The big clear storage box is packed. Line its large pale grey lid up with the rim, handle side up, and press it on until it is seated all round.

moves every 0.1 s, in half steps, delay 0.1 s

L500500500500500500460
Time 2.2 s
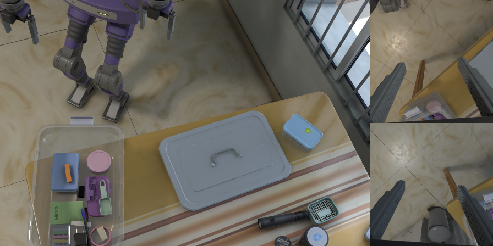C562 R412822486500600500592500462080e409767589 L511823499500600500592500462080e484762599

L510508489500504500460
L528522472499508502460
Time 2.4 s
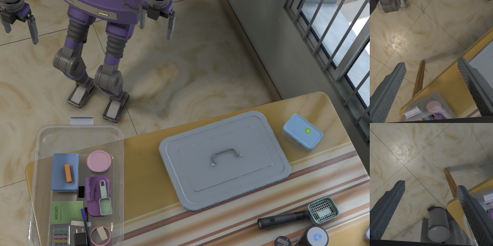C562 R412822486500600500592500462080e409767589 L511823498500600500592500461077e484762599

L546538452499514502460
L561550437497518503463
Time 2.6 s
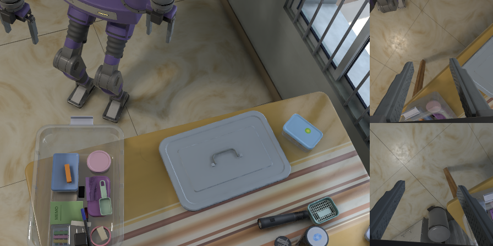C562 R412822486500600500592500462080e409767589 L514826495499600499591501458048e484762596

L569556429497520503500
L571556429497520503500
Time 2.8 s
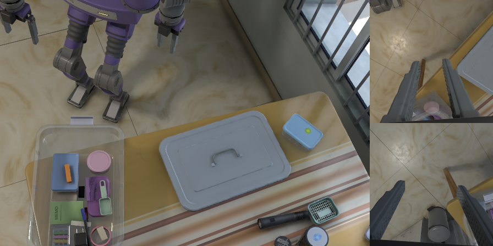C562 R412822485500600500592500462080e409767589 L521832488498600498587501451026e485761588

L569556429497520503500
L569558429494520501500
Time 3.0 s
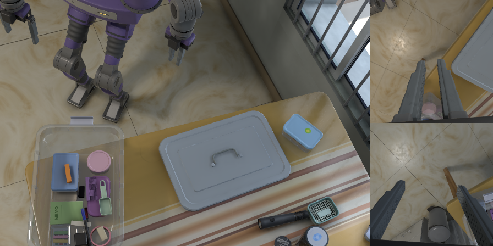C562 R412822486500600500592500462080e409767589 L529838480496600498583502445018e489761578

L567558430494520501500
L567558432497522503500
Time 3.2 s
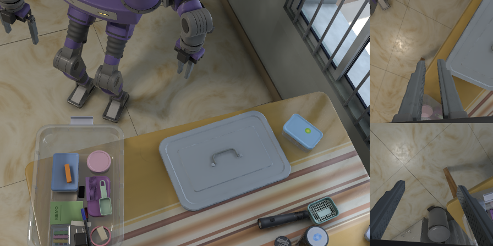C562 R412822485500600500592500462080e409767589 L536844472495600496579502439018e493763569

L567560432497522503500
L566564432497522503500
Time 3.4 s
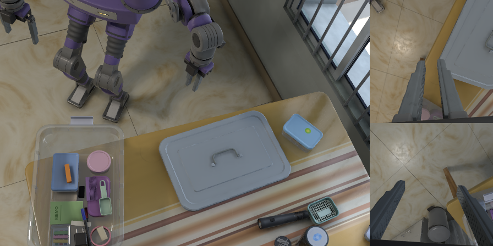C562 R412822486500600500592500462080e409767589 L543850465493600496574502432018e498765560

L566564434495522503500
L564566435495522503500
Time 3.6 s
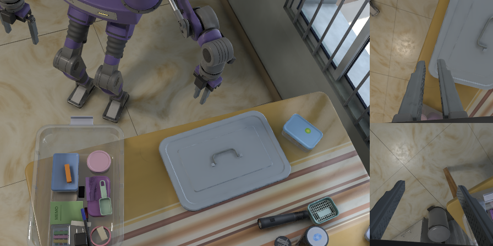C562 R412822485500600500592500462080e409767589 L550857458491600495568502427018e504769551

L563568437495522503500
L561572437497524503500
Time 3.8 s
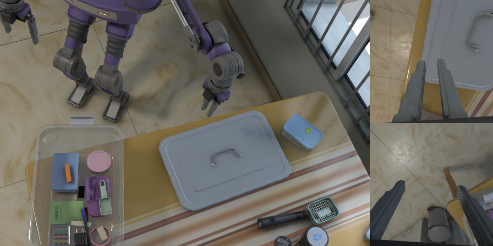C562 R412822486500600500592500462080e409767589 L557865451489599494562502421018e510775542

L559576440495526503500
L554580443495528503500
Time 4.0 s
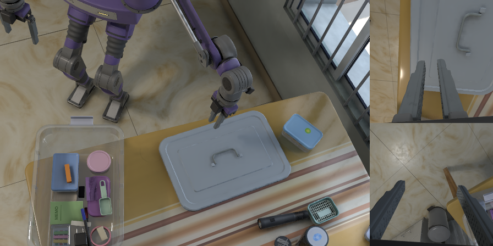C562 R412822486500600500592500462080e409767589 L563872444488599494554502416018e516782535

L546578453495526503500
L536574462497520503500
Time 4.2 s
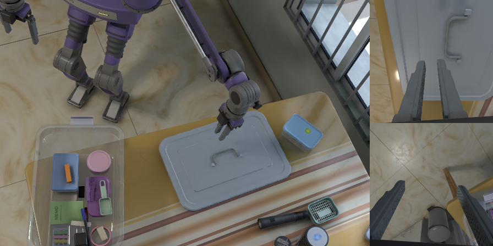C562 R412822485500600500592500462080e409767589 L569881439485599494545501411018e522790528

L524562473496512501500
L515548484
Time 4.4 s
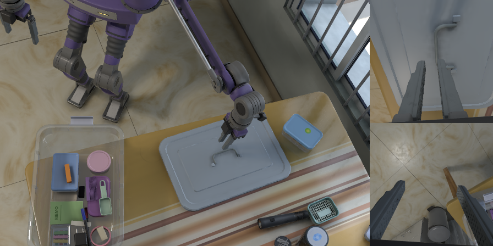C562 R412822485500600500592500462080e409767589 L572889435484598494539501408018e527798523

L507528494
L503512497
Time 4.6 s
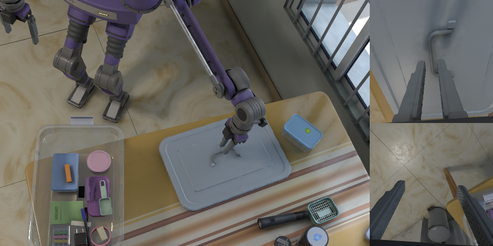C562 R412822485500600500592500462080e409767589 L574893434484598493538500407018e529802521

hold
hold
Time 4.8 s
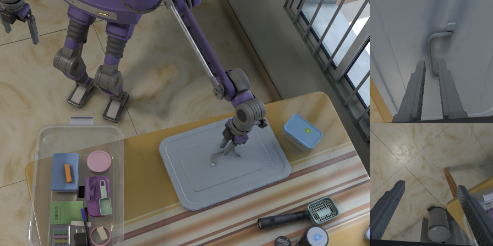C562 R412822486500600500592500462080e409767589 L574894433484598493538500408018e529803521

hold
L496500501
L494504500
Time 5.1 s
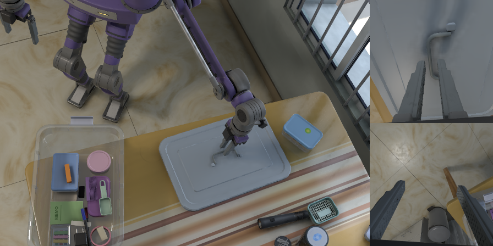C562 R412822486500600500592500462080e409767589 L574894433484598493538500408018e529803521

L493508498
L493510498
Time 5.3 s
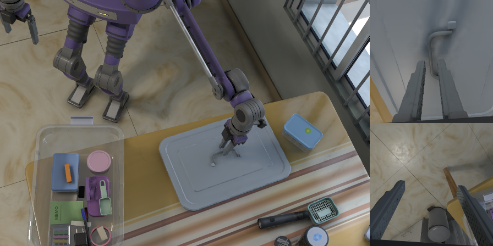C562 R412822486500600500592500462080e409767589 L573895433484598493538500408018e529803521

L493510498
L496508499
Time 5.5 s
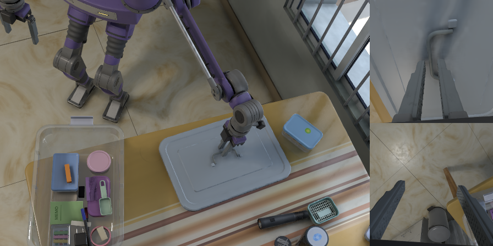C562 R412822485500600500592500462080e409767589 L572896433484598493538500408018e529803520

L500508500
L500510500
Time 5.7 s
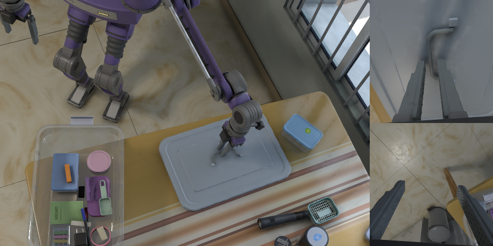C562 R412822486500600500592500462080e409767589 L572896433484598493538500408018e528804520

L500510500
L500510500
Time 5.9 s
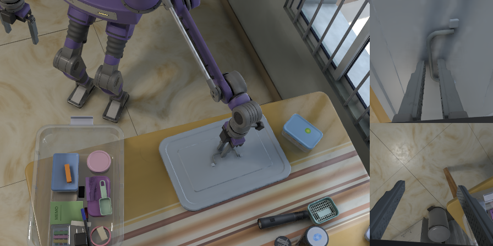C562 R412822486500600500592500462080e409767589 L572898433484598493538500408018e529804520

L500512500
L500500500
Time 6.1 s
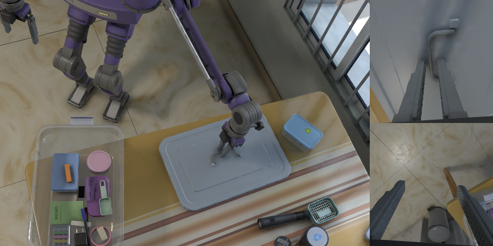C562 R412822486500600500592500462080e409767589 L572898433484598493538499408018e529804520

hold
hold
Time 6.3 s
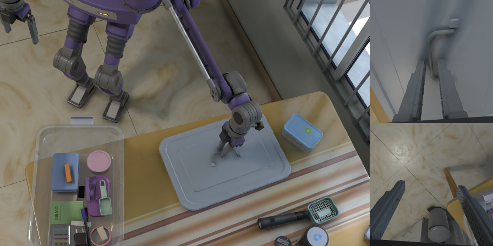C562 R412822486500600500592500462080e409767589 L572897433484598493538500408018e529804520

hold
hold
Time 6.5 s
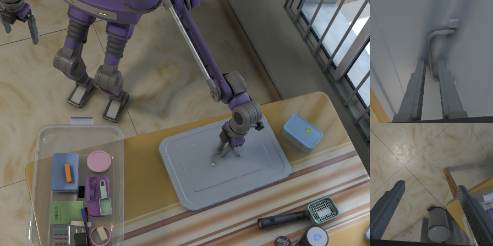C562 R412822486500600500592500462080e409767589 L572898433484598493538500408018e529804520

hold
L502500500500500500497
hold
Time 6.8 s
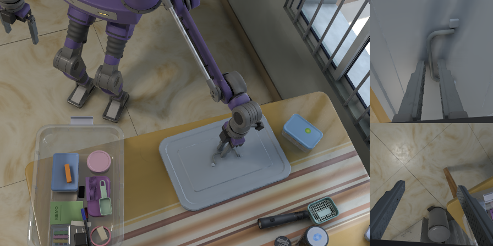C562 R412822486500600500592500462080e409767589 L572898433484598493538500408018e529804520

hold
L500500500500500500497
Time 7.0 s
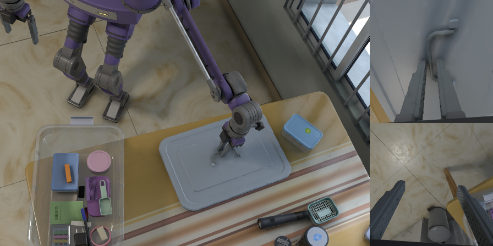C562 R412822486500600500592500462080e409767589 L572897433484598493538500408015e529804520

hold
L500500500500500500497
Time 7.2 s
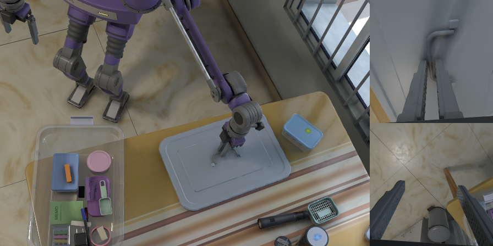C562 R412822486500600500592500462080e409767589 L572897433484598493538500408012e529804520

hold
L500500500500500500497
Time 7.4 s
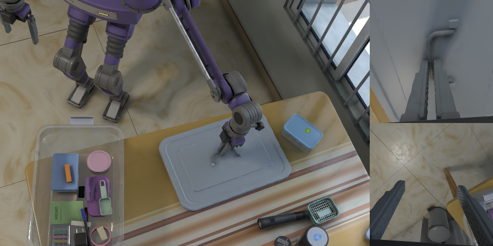C562 R412822486500600500592500462080e409767589 L572897433484598493538500408008e529804520

hold
hold
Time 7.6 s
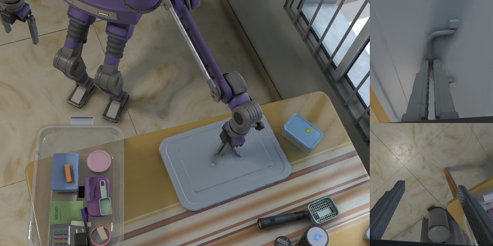C562 R412822485500600500592500462080e409767589 L572897433484598493538500408006e529804520

L500496500
L501484498
L502472493500500500506
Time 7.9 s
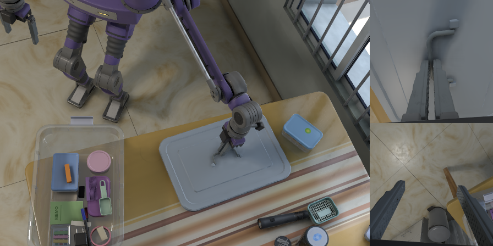C562 R412822485500600500592500462080e409767589 L572897433484598493538500408006e529804520

L505468488
L505472486
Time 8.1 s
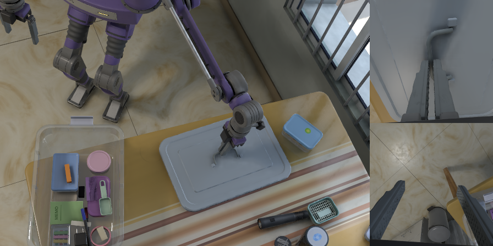C562 R412822485500600500592500462080e409767589 L573895432484598493538500408006e529804520

L504484491
hold
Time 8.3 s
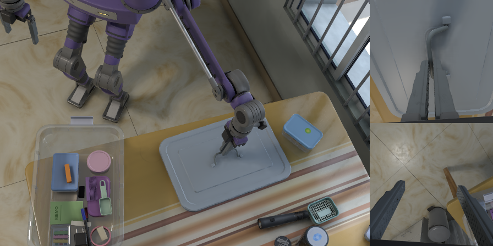C562 R412822486500600500592500462080e409767589 L573892431484598493538500408006e529805520

hold
hold
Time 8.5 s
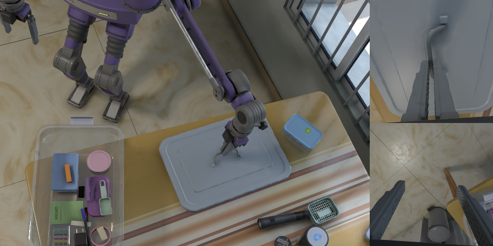C562 R412822485500600500592500462080e409767589 L573891430484598493538500408006e529805520

hold
L500500500500500500510
hold
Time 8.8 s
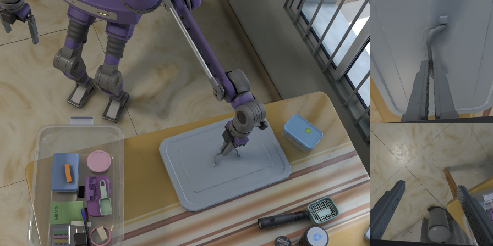C562 R412822485500600500592500462080e409767589 L573891430484598493538500408006e529805520

hold
hold
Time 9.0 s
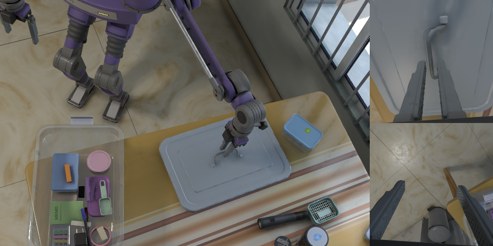C562 R412822486500600500592500462080e409767589 L573891430484598493538500408016e529805520

L502504500500500502500
L506514500498500507500
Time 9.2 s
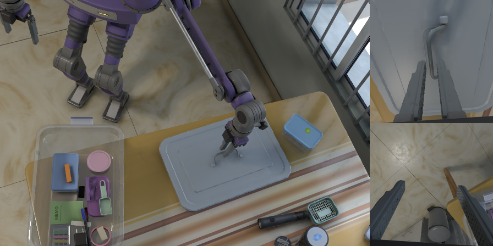C562 R412822486500600500592500462080e409767589 L573891430484598493538500408016e529805520

L510520498491500513500
L508512492486502520500
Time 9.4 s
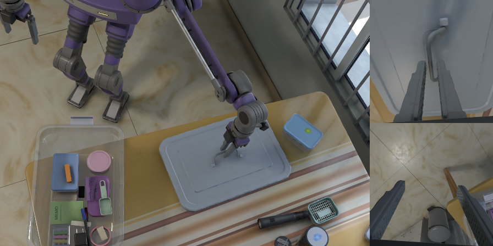C562 R412822485500600500592500462080e409767589 L574893430481598492538500408016e530806520

L503498487483502525500
L503492487482502527500
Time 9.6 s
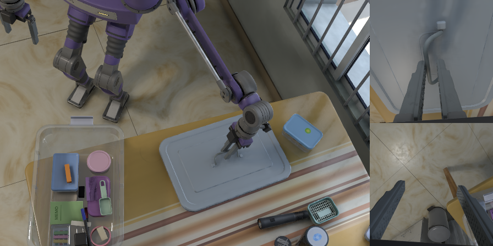C562 R412822486500600500592500462080e409767589 L575894429473595487537498407016e533808520

L501494487482502527500
L500496492482502527500
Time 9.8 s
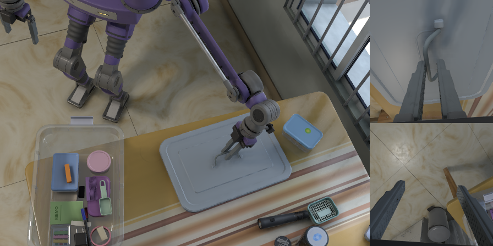C562 R412822486500600500592500462080e409767589 L575893428464591481537495407016e536811520

L497498495482502527500
L498498499480500528500
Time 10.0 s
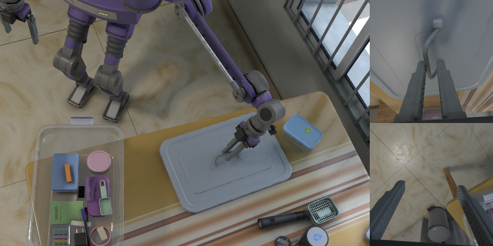C562 R412822485500600500592500462080e409767589 L575892427455586475537493407016e539813521

L499496496483500525500
L508492490
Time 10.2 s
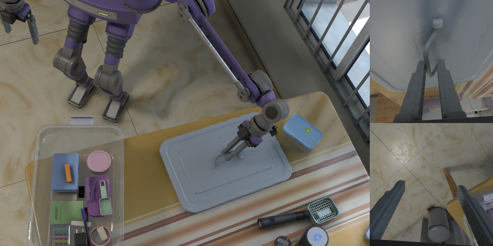C562 R412822485500600500592500462080e409767589 L575892427447579470538490408016e541816521

L510490481497502505500
L510492481
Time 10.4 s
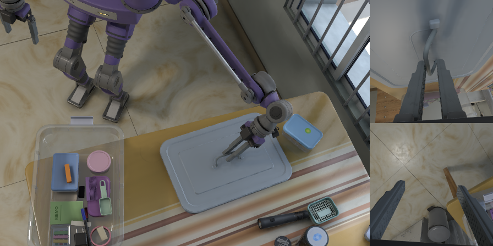C562 R412822486500600500592500462080e409767589 L575891426444576468538490408016e544819522

L509496487
hold
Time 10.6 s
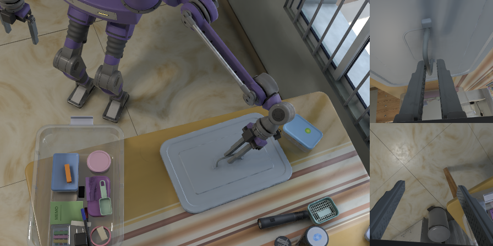C562 R412822485500600500592500462080e409767589 L576890424443576468537490408016e545823521

L500500502
L499500502500498500484
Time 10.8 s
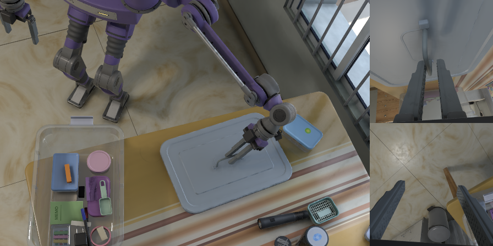C562 R412822486500600500592500462080e409767589 L577890423443576468538490408016e545825521

hold
hold
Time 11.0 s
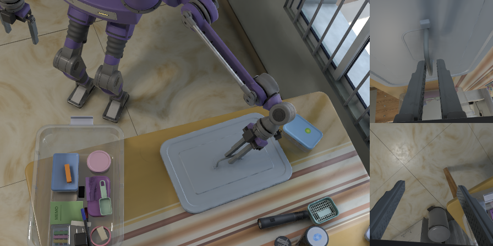C562 R412822486500600500592500462080e409767589 L577890424443576468538490408016e545823521

hold
hold
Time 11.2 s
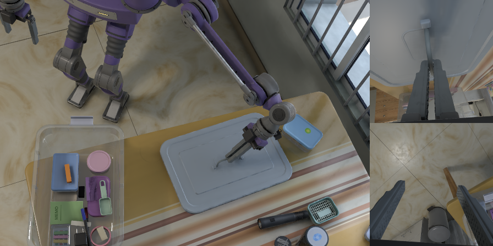C562 R412822486500600500592500462080e409767589 L577890424443576468538490408006e545823521

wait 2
L500492500
L499478502
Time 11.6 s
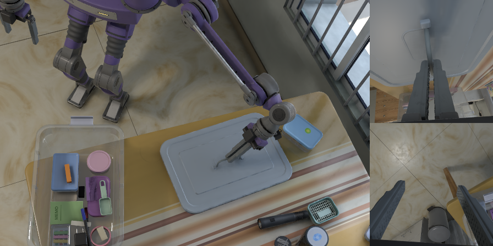C562 R412822486500600500592500462080e409767589 L577890424443576468538490408006e545823521

L499460502
L500446502
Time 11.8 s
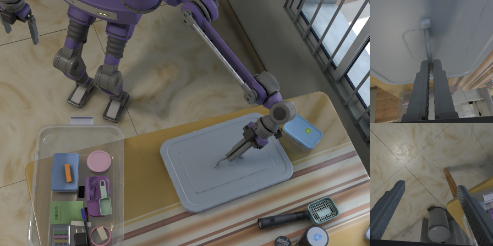C562 R412822485500600500592500462080e409767589 L577887424444576468538490408006e545822521

L500456502
L500478500
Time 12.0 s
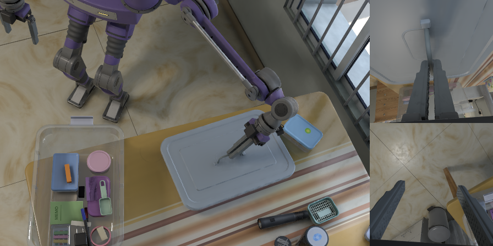C562 R412822486500600500592500462080e409767589 L577882424444576468538490408006e544820522

hold
hold
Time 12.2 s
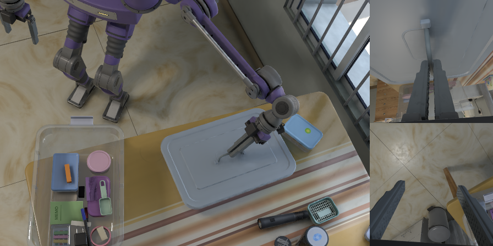C562 R412822485500600500592500462080e409767589 L577880424444576468538490408006e544819522

L500472500500492500500
L498442499500484500500
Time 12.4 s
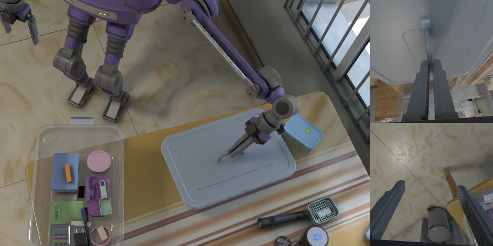C562 R412822485500600500592500462080e409767589 L577880424444576468539490408006e544819522

L491416496502476501500
L479402491502470501500
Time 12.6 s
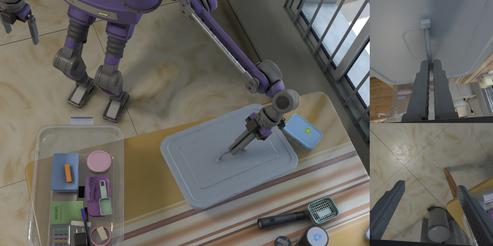C562 R412822485500600500592500462080e409767589 L576873424446576464545490412006e542813523

L461402485502466501500
L445410479503464503500
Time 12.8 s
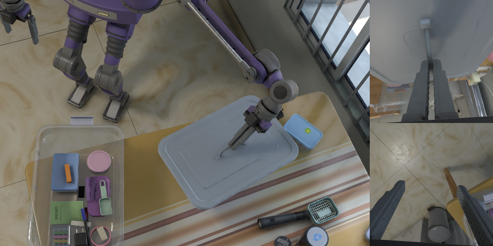C562 R412822485500600500592500462080e409767589 L574862422451576458556491418006e538804526

L430422474503464503500
L419436471501466504500
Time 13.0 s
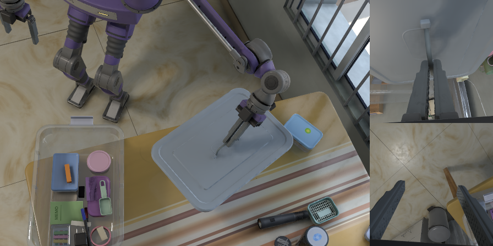C562 R412822486500600500592500462080e409767589 L567853420456576453567493426006e532795529

L412450468500470502500
L407460465500474502500
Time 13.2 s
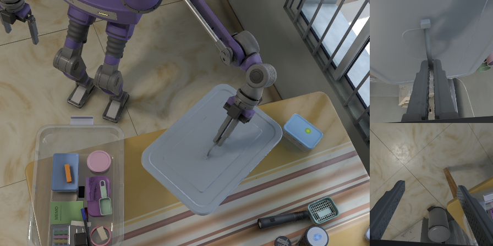C562 R412822485500600500592500462080e409767589 L558847417461576448576494435006e524787532

L403468464500476502500
L401474465500476502500
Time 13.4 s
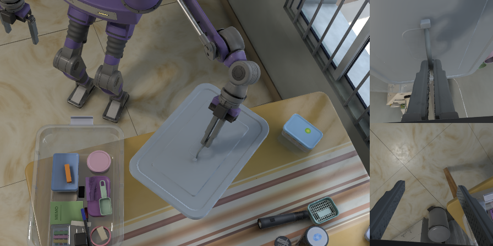C562 R412822485500600500592500462080e409767589 L548843413466576445582494442006e517782535

L399480467500476502500
L399486467500478502500
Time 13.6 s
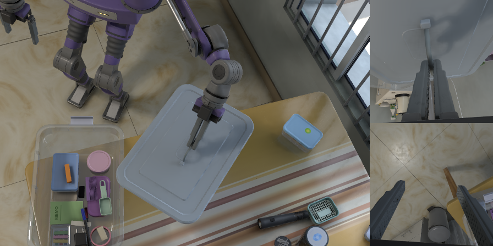C562 R412822485500600500592500462080e409767589 L538840409471576442587495450006e511778537

L399490465500480500500
L399494465500480500500
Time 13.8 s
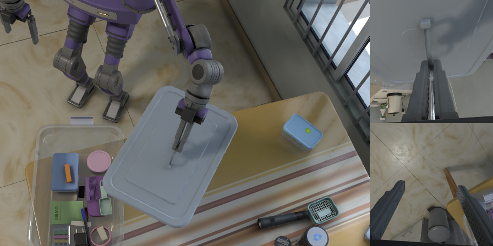C562 R412822486500600500592500462080e409767589 L527839406476576440590495458006e506776539

L399496465500480500500
L399498467498480500500
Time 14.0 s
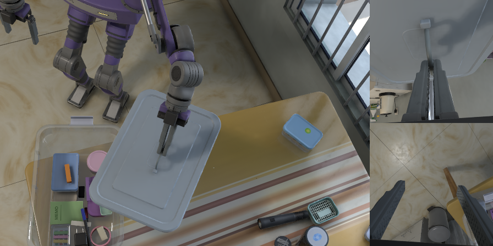C562 R412822485500600500592500462080e409767589 L516839402481577439593495465006e502775539

L399502467499480502500
L399506465500480502500
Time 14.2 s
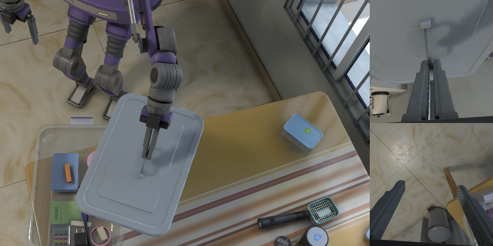C562 R412822485500600500592500462080e409767589 L505839398486576437596495472006e498775539

L399508465500480500500
L399510465500480500500
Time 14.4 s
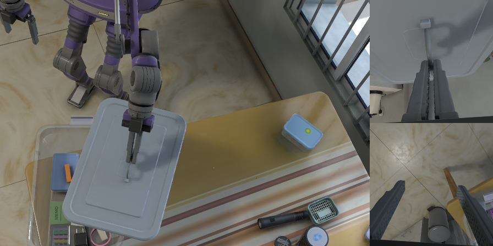C562 R412822486500600500592500462080e409767589 L495840394490577436598495479006e494776538

L399514467498480500500
L402518469498478500500
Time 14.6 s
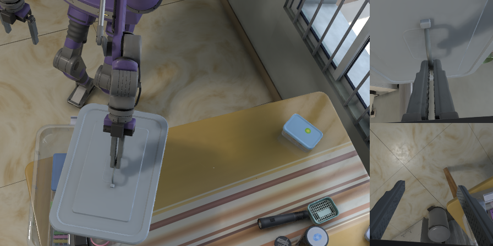C562 R412822485500600500592500462080e409767589 L484841391495576436599495487006e491778535

L413518472500478502500
L428518477500480502500
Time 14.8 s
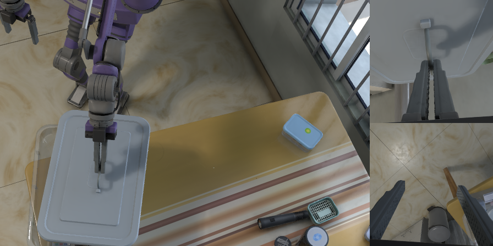C562 R412822485500600500592500462080e409767589 L473843388501576435600495495006e486781532

L447516484498486500500
L463514491498490500500
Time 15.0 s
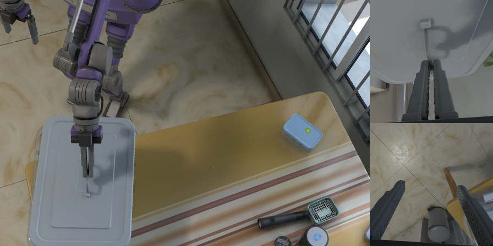C562 R412822485500600500592500462080e409767589 L466845385505576435600495502006e483785528

L483508496500494500500
L493502498
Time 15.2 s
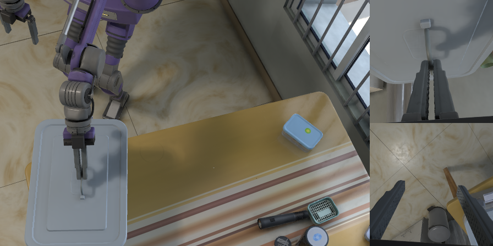C562 R412822485500600500592500462080e409767589 L463847384507576435600495506006e481787526

L500498500
hold
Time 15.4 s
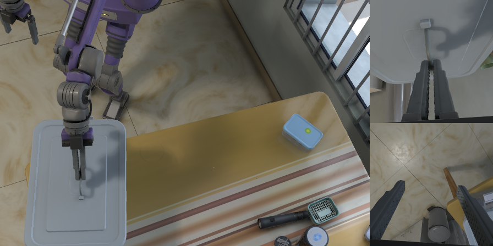C562 R412822485500600500592500462080e409767589 L463847384508576436600495506006e480788526

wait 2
L500500500500498502500
L500502500499498504500
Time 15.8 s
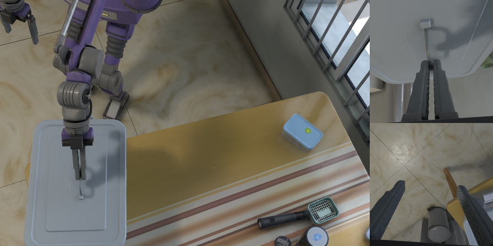C562 R412822485500600500592500462080e409767589 L463847384508576435600495506006e480788526

L500502500497500505500
L500504502
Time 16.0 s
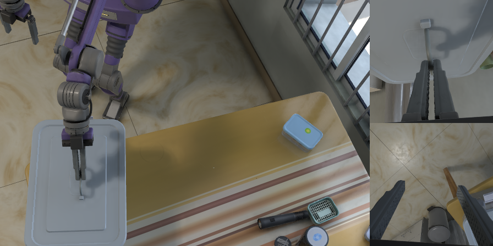C562 R412822485500600500592500462080e409767589 L463847384507576436600497507006e480788526

L500504502
L500506500
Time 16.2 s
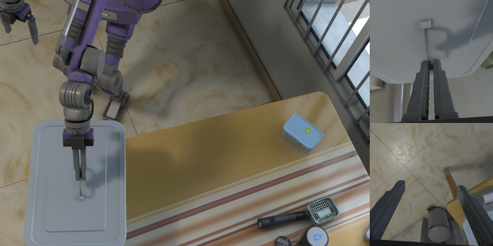C562 R412822485500600500592500462080e409767589 L463847384506575435600498506006e480787526

L500508500
L500508500
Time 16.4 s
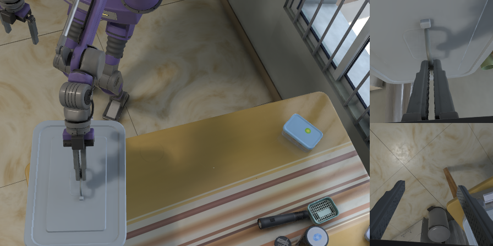C562 R412822485500600500592500462080e409767589 L463848384506576435600498506006e480787526

L500508500
L500508502
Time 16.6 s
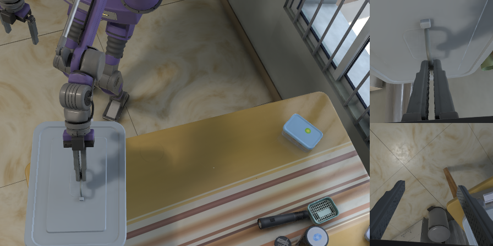C562 R412822485500600500592500462080e409767589 L463849384506576435600498506006e480788526

L500508502
L500508500
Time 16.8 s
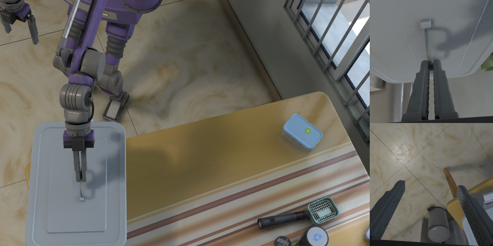C562 R412822485500600500592500462080e409767589 L463850384506576435600498506006e480788526

L500508500
L500508500
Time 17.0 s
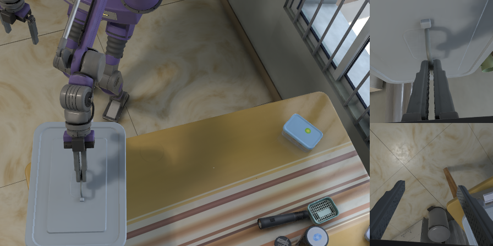C562 R412822485500600500592500462080e409767589 L463851384506576435600498506006e480788526

L500508500
L500508498
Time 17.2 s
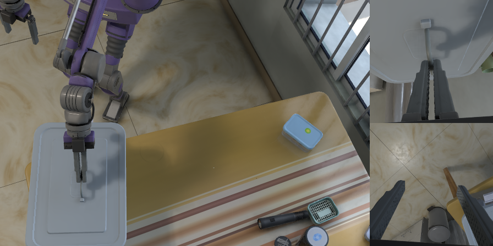C562 R412822485500600500592500462080e409767589 L463852384506576435600498506006e480788526

L500510498
L499512496
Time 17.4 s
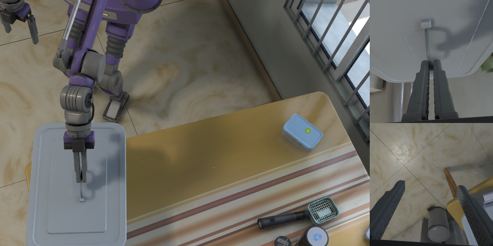C562 R412822486500600500592500462080e409767589 L463852384506576435600498506006e480788526

L501516496
L500518494
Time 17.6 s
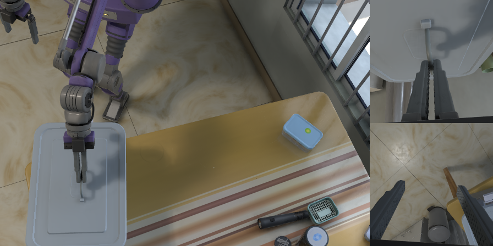C562 R412822486500600500592500462080e409767589 L463852384506575434600498506006e480788526

L500520492
L502522491
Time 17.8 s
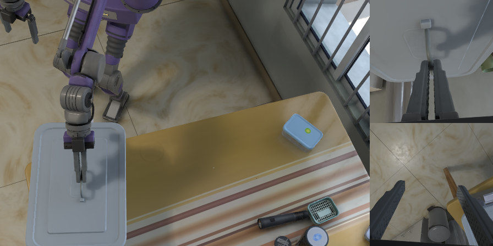C562 R412822486500600500592500462080e409767589 L463852384506575434600498506006e480788526

L502524491
L501504496
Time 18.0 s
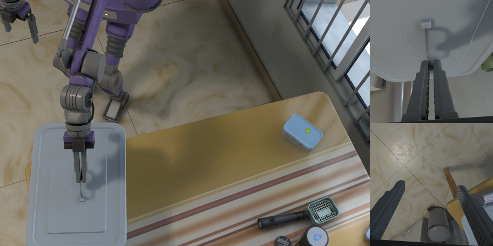C562 R412822486500600500592500462080e409767589 L463852384506575434600498506006e480788526

hold
hold
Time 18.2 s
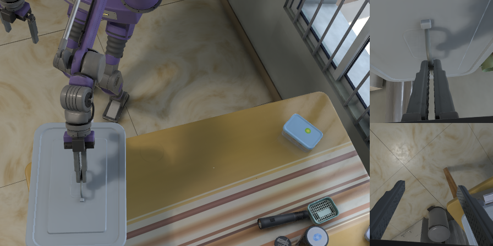C562 R412822486500600500592500462080e409767589 L463852384506575434600498506006e480788526

hold
hold
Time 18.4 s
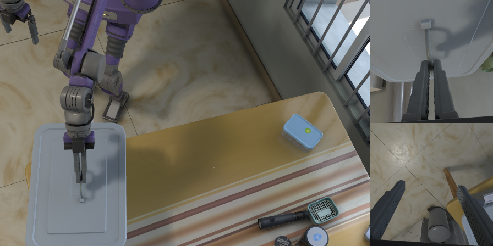C562 R412822486500600500592500462080e409767589 L463852384506575434600498506006e480788526

hold
L500500498500500500500
hold
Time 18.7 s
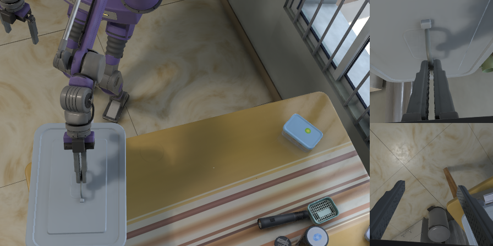C562 R412822486500600500592500462080e409767589 L463852384506575434600498506006e480788526

hold
hold
L500500500
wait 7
L500500500500500500511
hold
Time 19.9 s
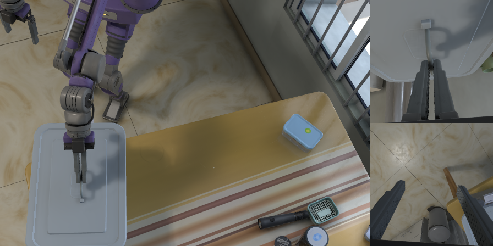C562 R412822486500600500592500462080e409767589 L463852384506575434600498506006e480788526

hold
hold
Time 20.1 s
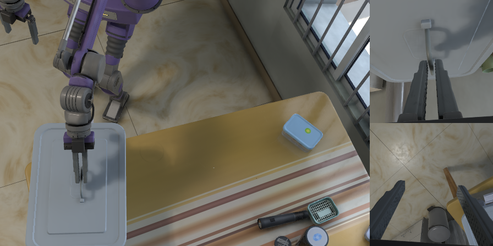C562 R412822486500600500592500462080e409767589 L463852384506575434600498506017e480788526

L500500500500500500505
L500492508502500500500
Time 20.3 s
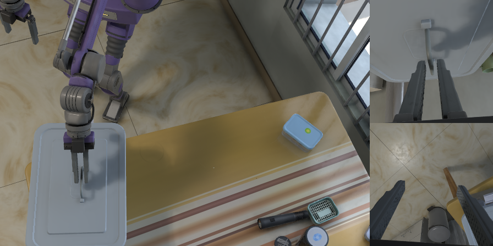C562 R412822486500600500592500462080e409767589 L463852384506575434600498506022e480788526

L499480521502500500540
L501460537
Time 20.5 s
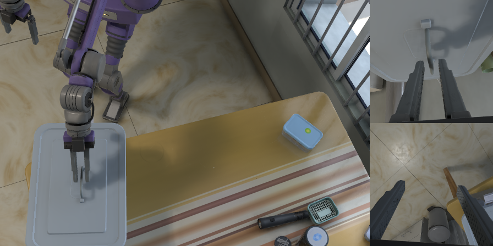C562 R412822485500600500592500462080e409767589 L463851385506576435600498506028e480788526

L504440550500500500540
L510432557500500500530
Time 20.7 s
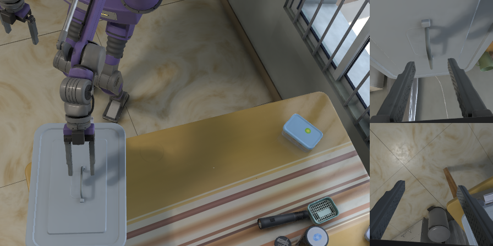C562 R412822485500600500592500462080e409767589 L463846390506576435600498506057e481784530

L517432560
L523436560
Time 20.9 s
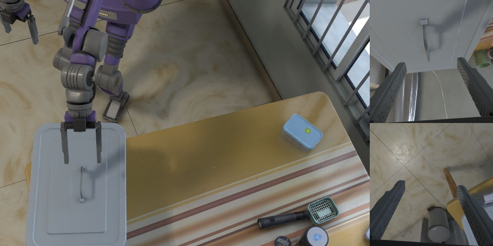C562 R412822486500600500592500462080e409767589 L464839396506576435600498506080e482779536

L528440561
L526450555
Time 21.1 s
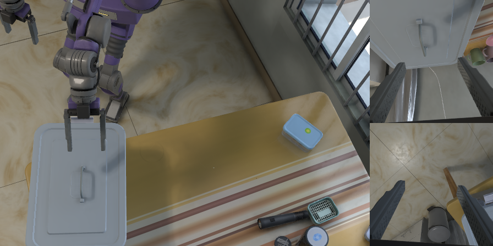C562 R412822485500600500592500462080e409767589 L467832402506576435600498506080e484774543

L524464546
L515480527
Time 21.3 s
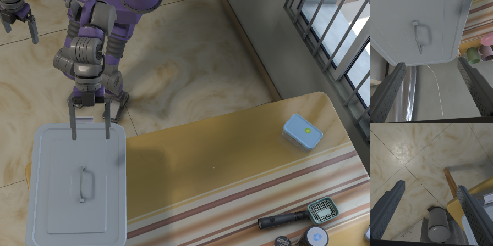C562 R412822486500600500592500462080e409767589 L470827408506576435600498506080e485770549

hold
hold
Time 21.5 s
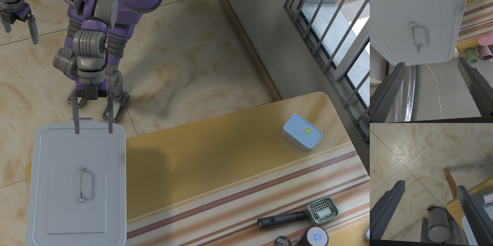C562 R412822486500600500592500462080e409767589 L471825411506576435600498506080e486768553

hold
hold
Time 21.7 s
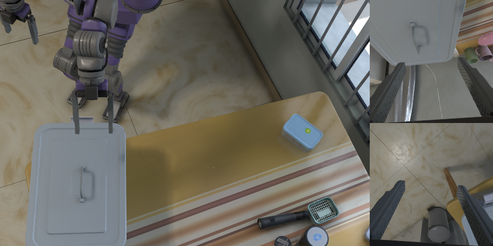C562 R412822485500600500592500462080e409767589 L471825410506576435600498506080e486768553

hold
L500500500
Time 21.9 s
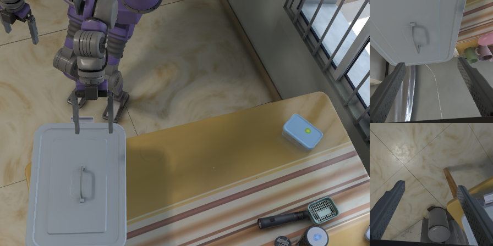C562 R412822486500600500592500462080e409767589 L471825410506576435600498506080e486768553

hold
hold
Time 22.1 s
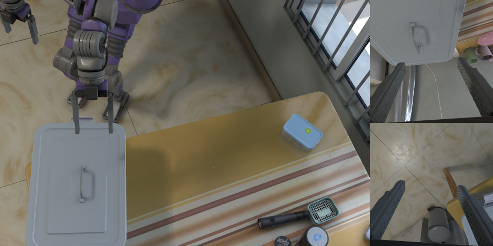C562 R412822486500600500592500462080e409767589 L471825410506576435600498506080e486768553

hold
hold
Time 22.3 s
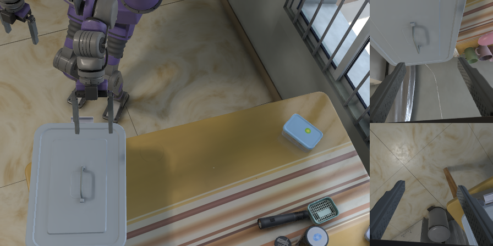C562 R412822486500600500592500462080e409767589 L471825410506576435600498506080e486768553

done
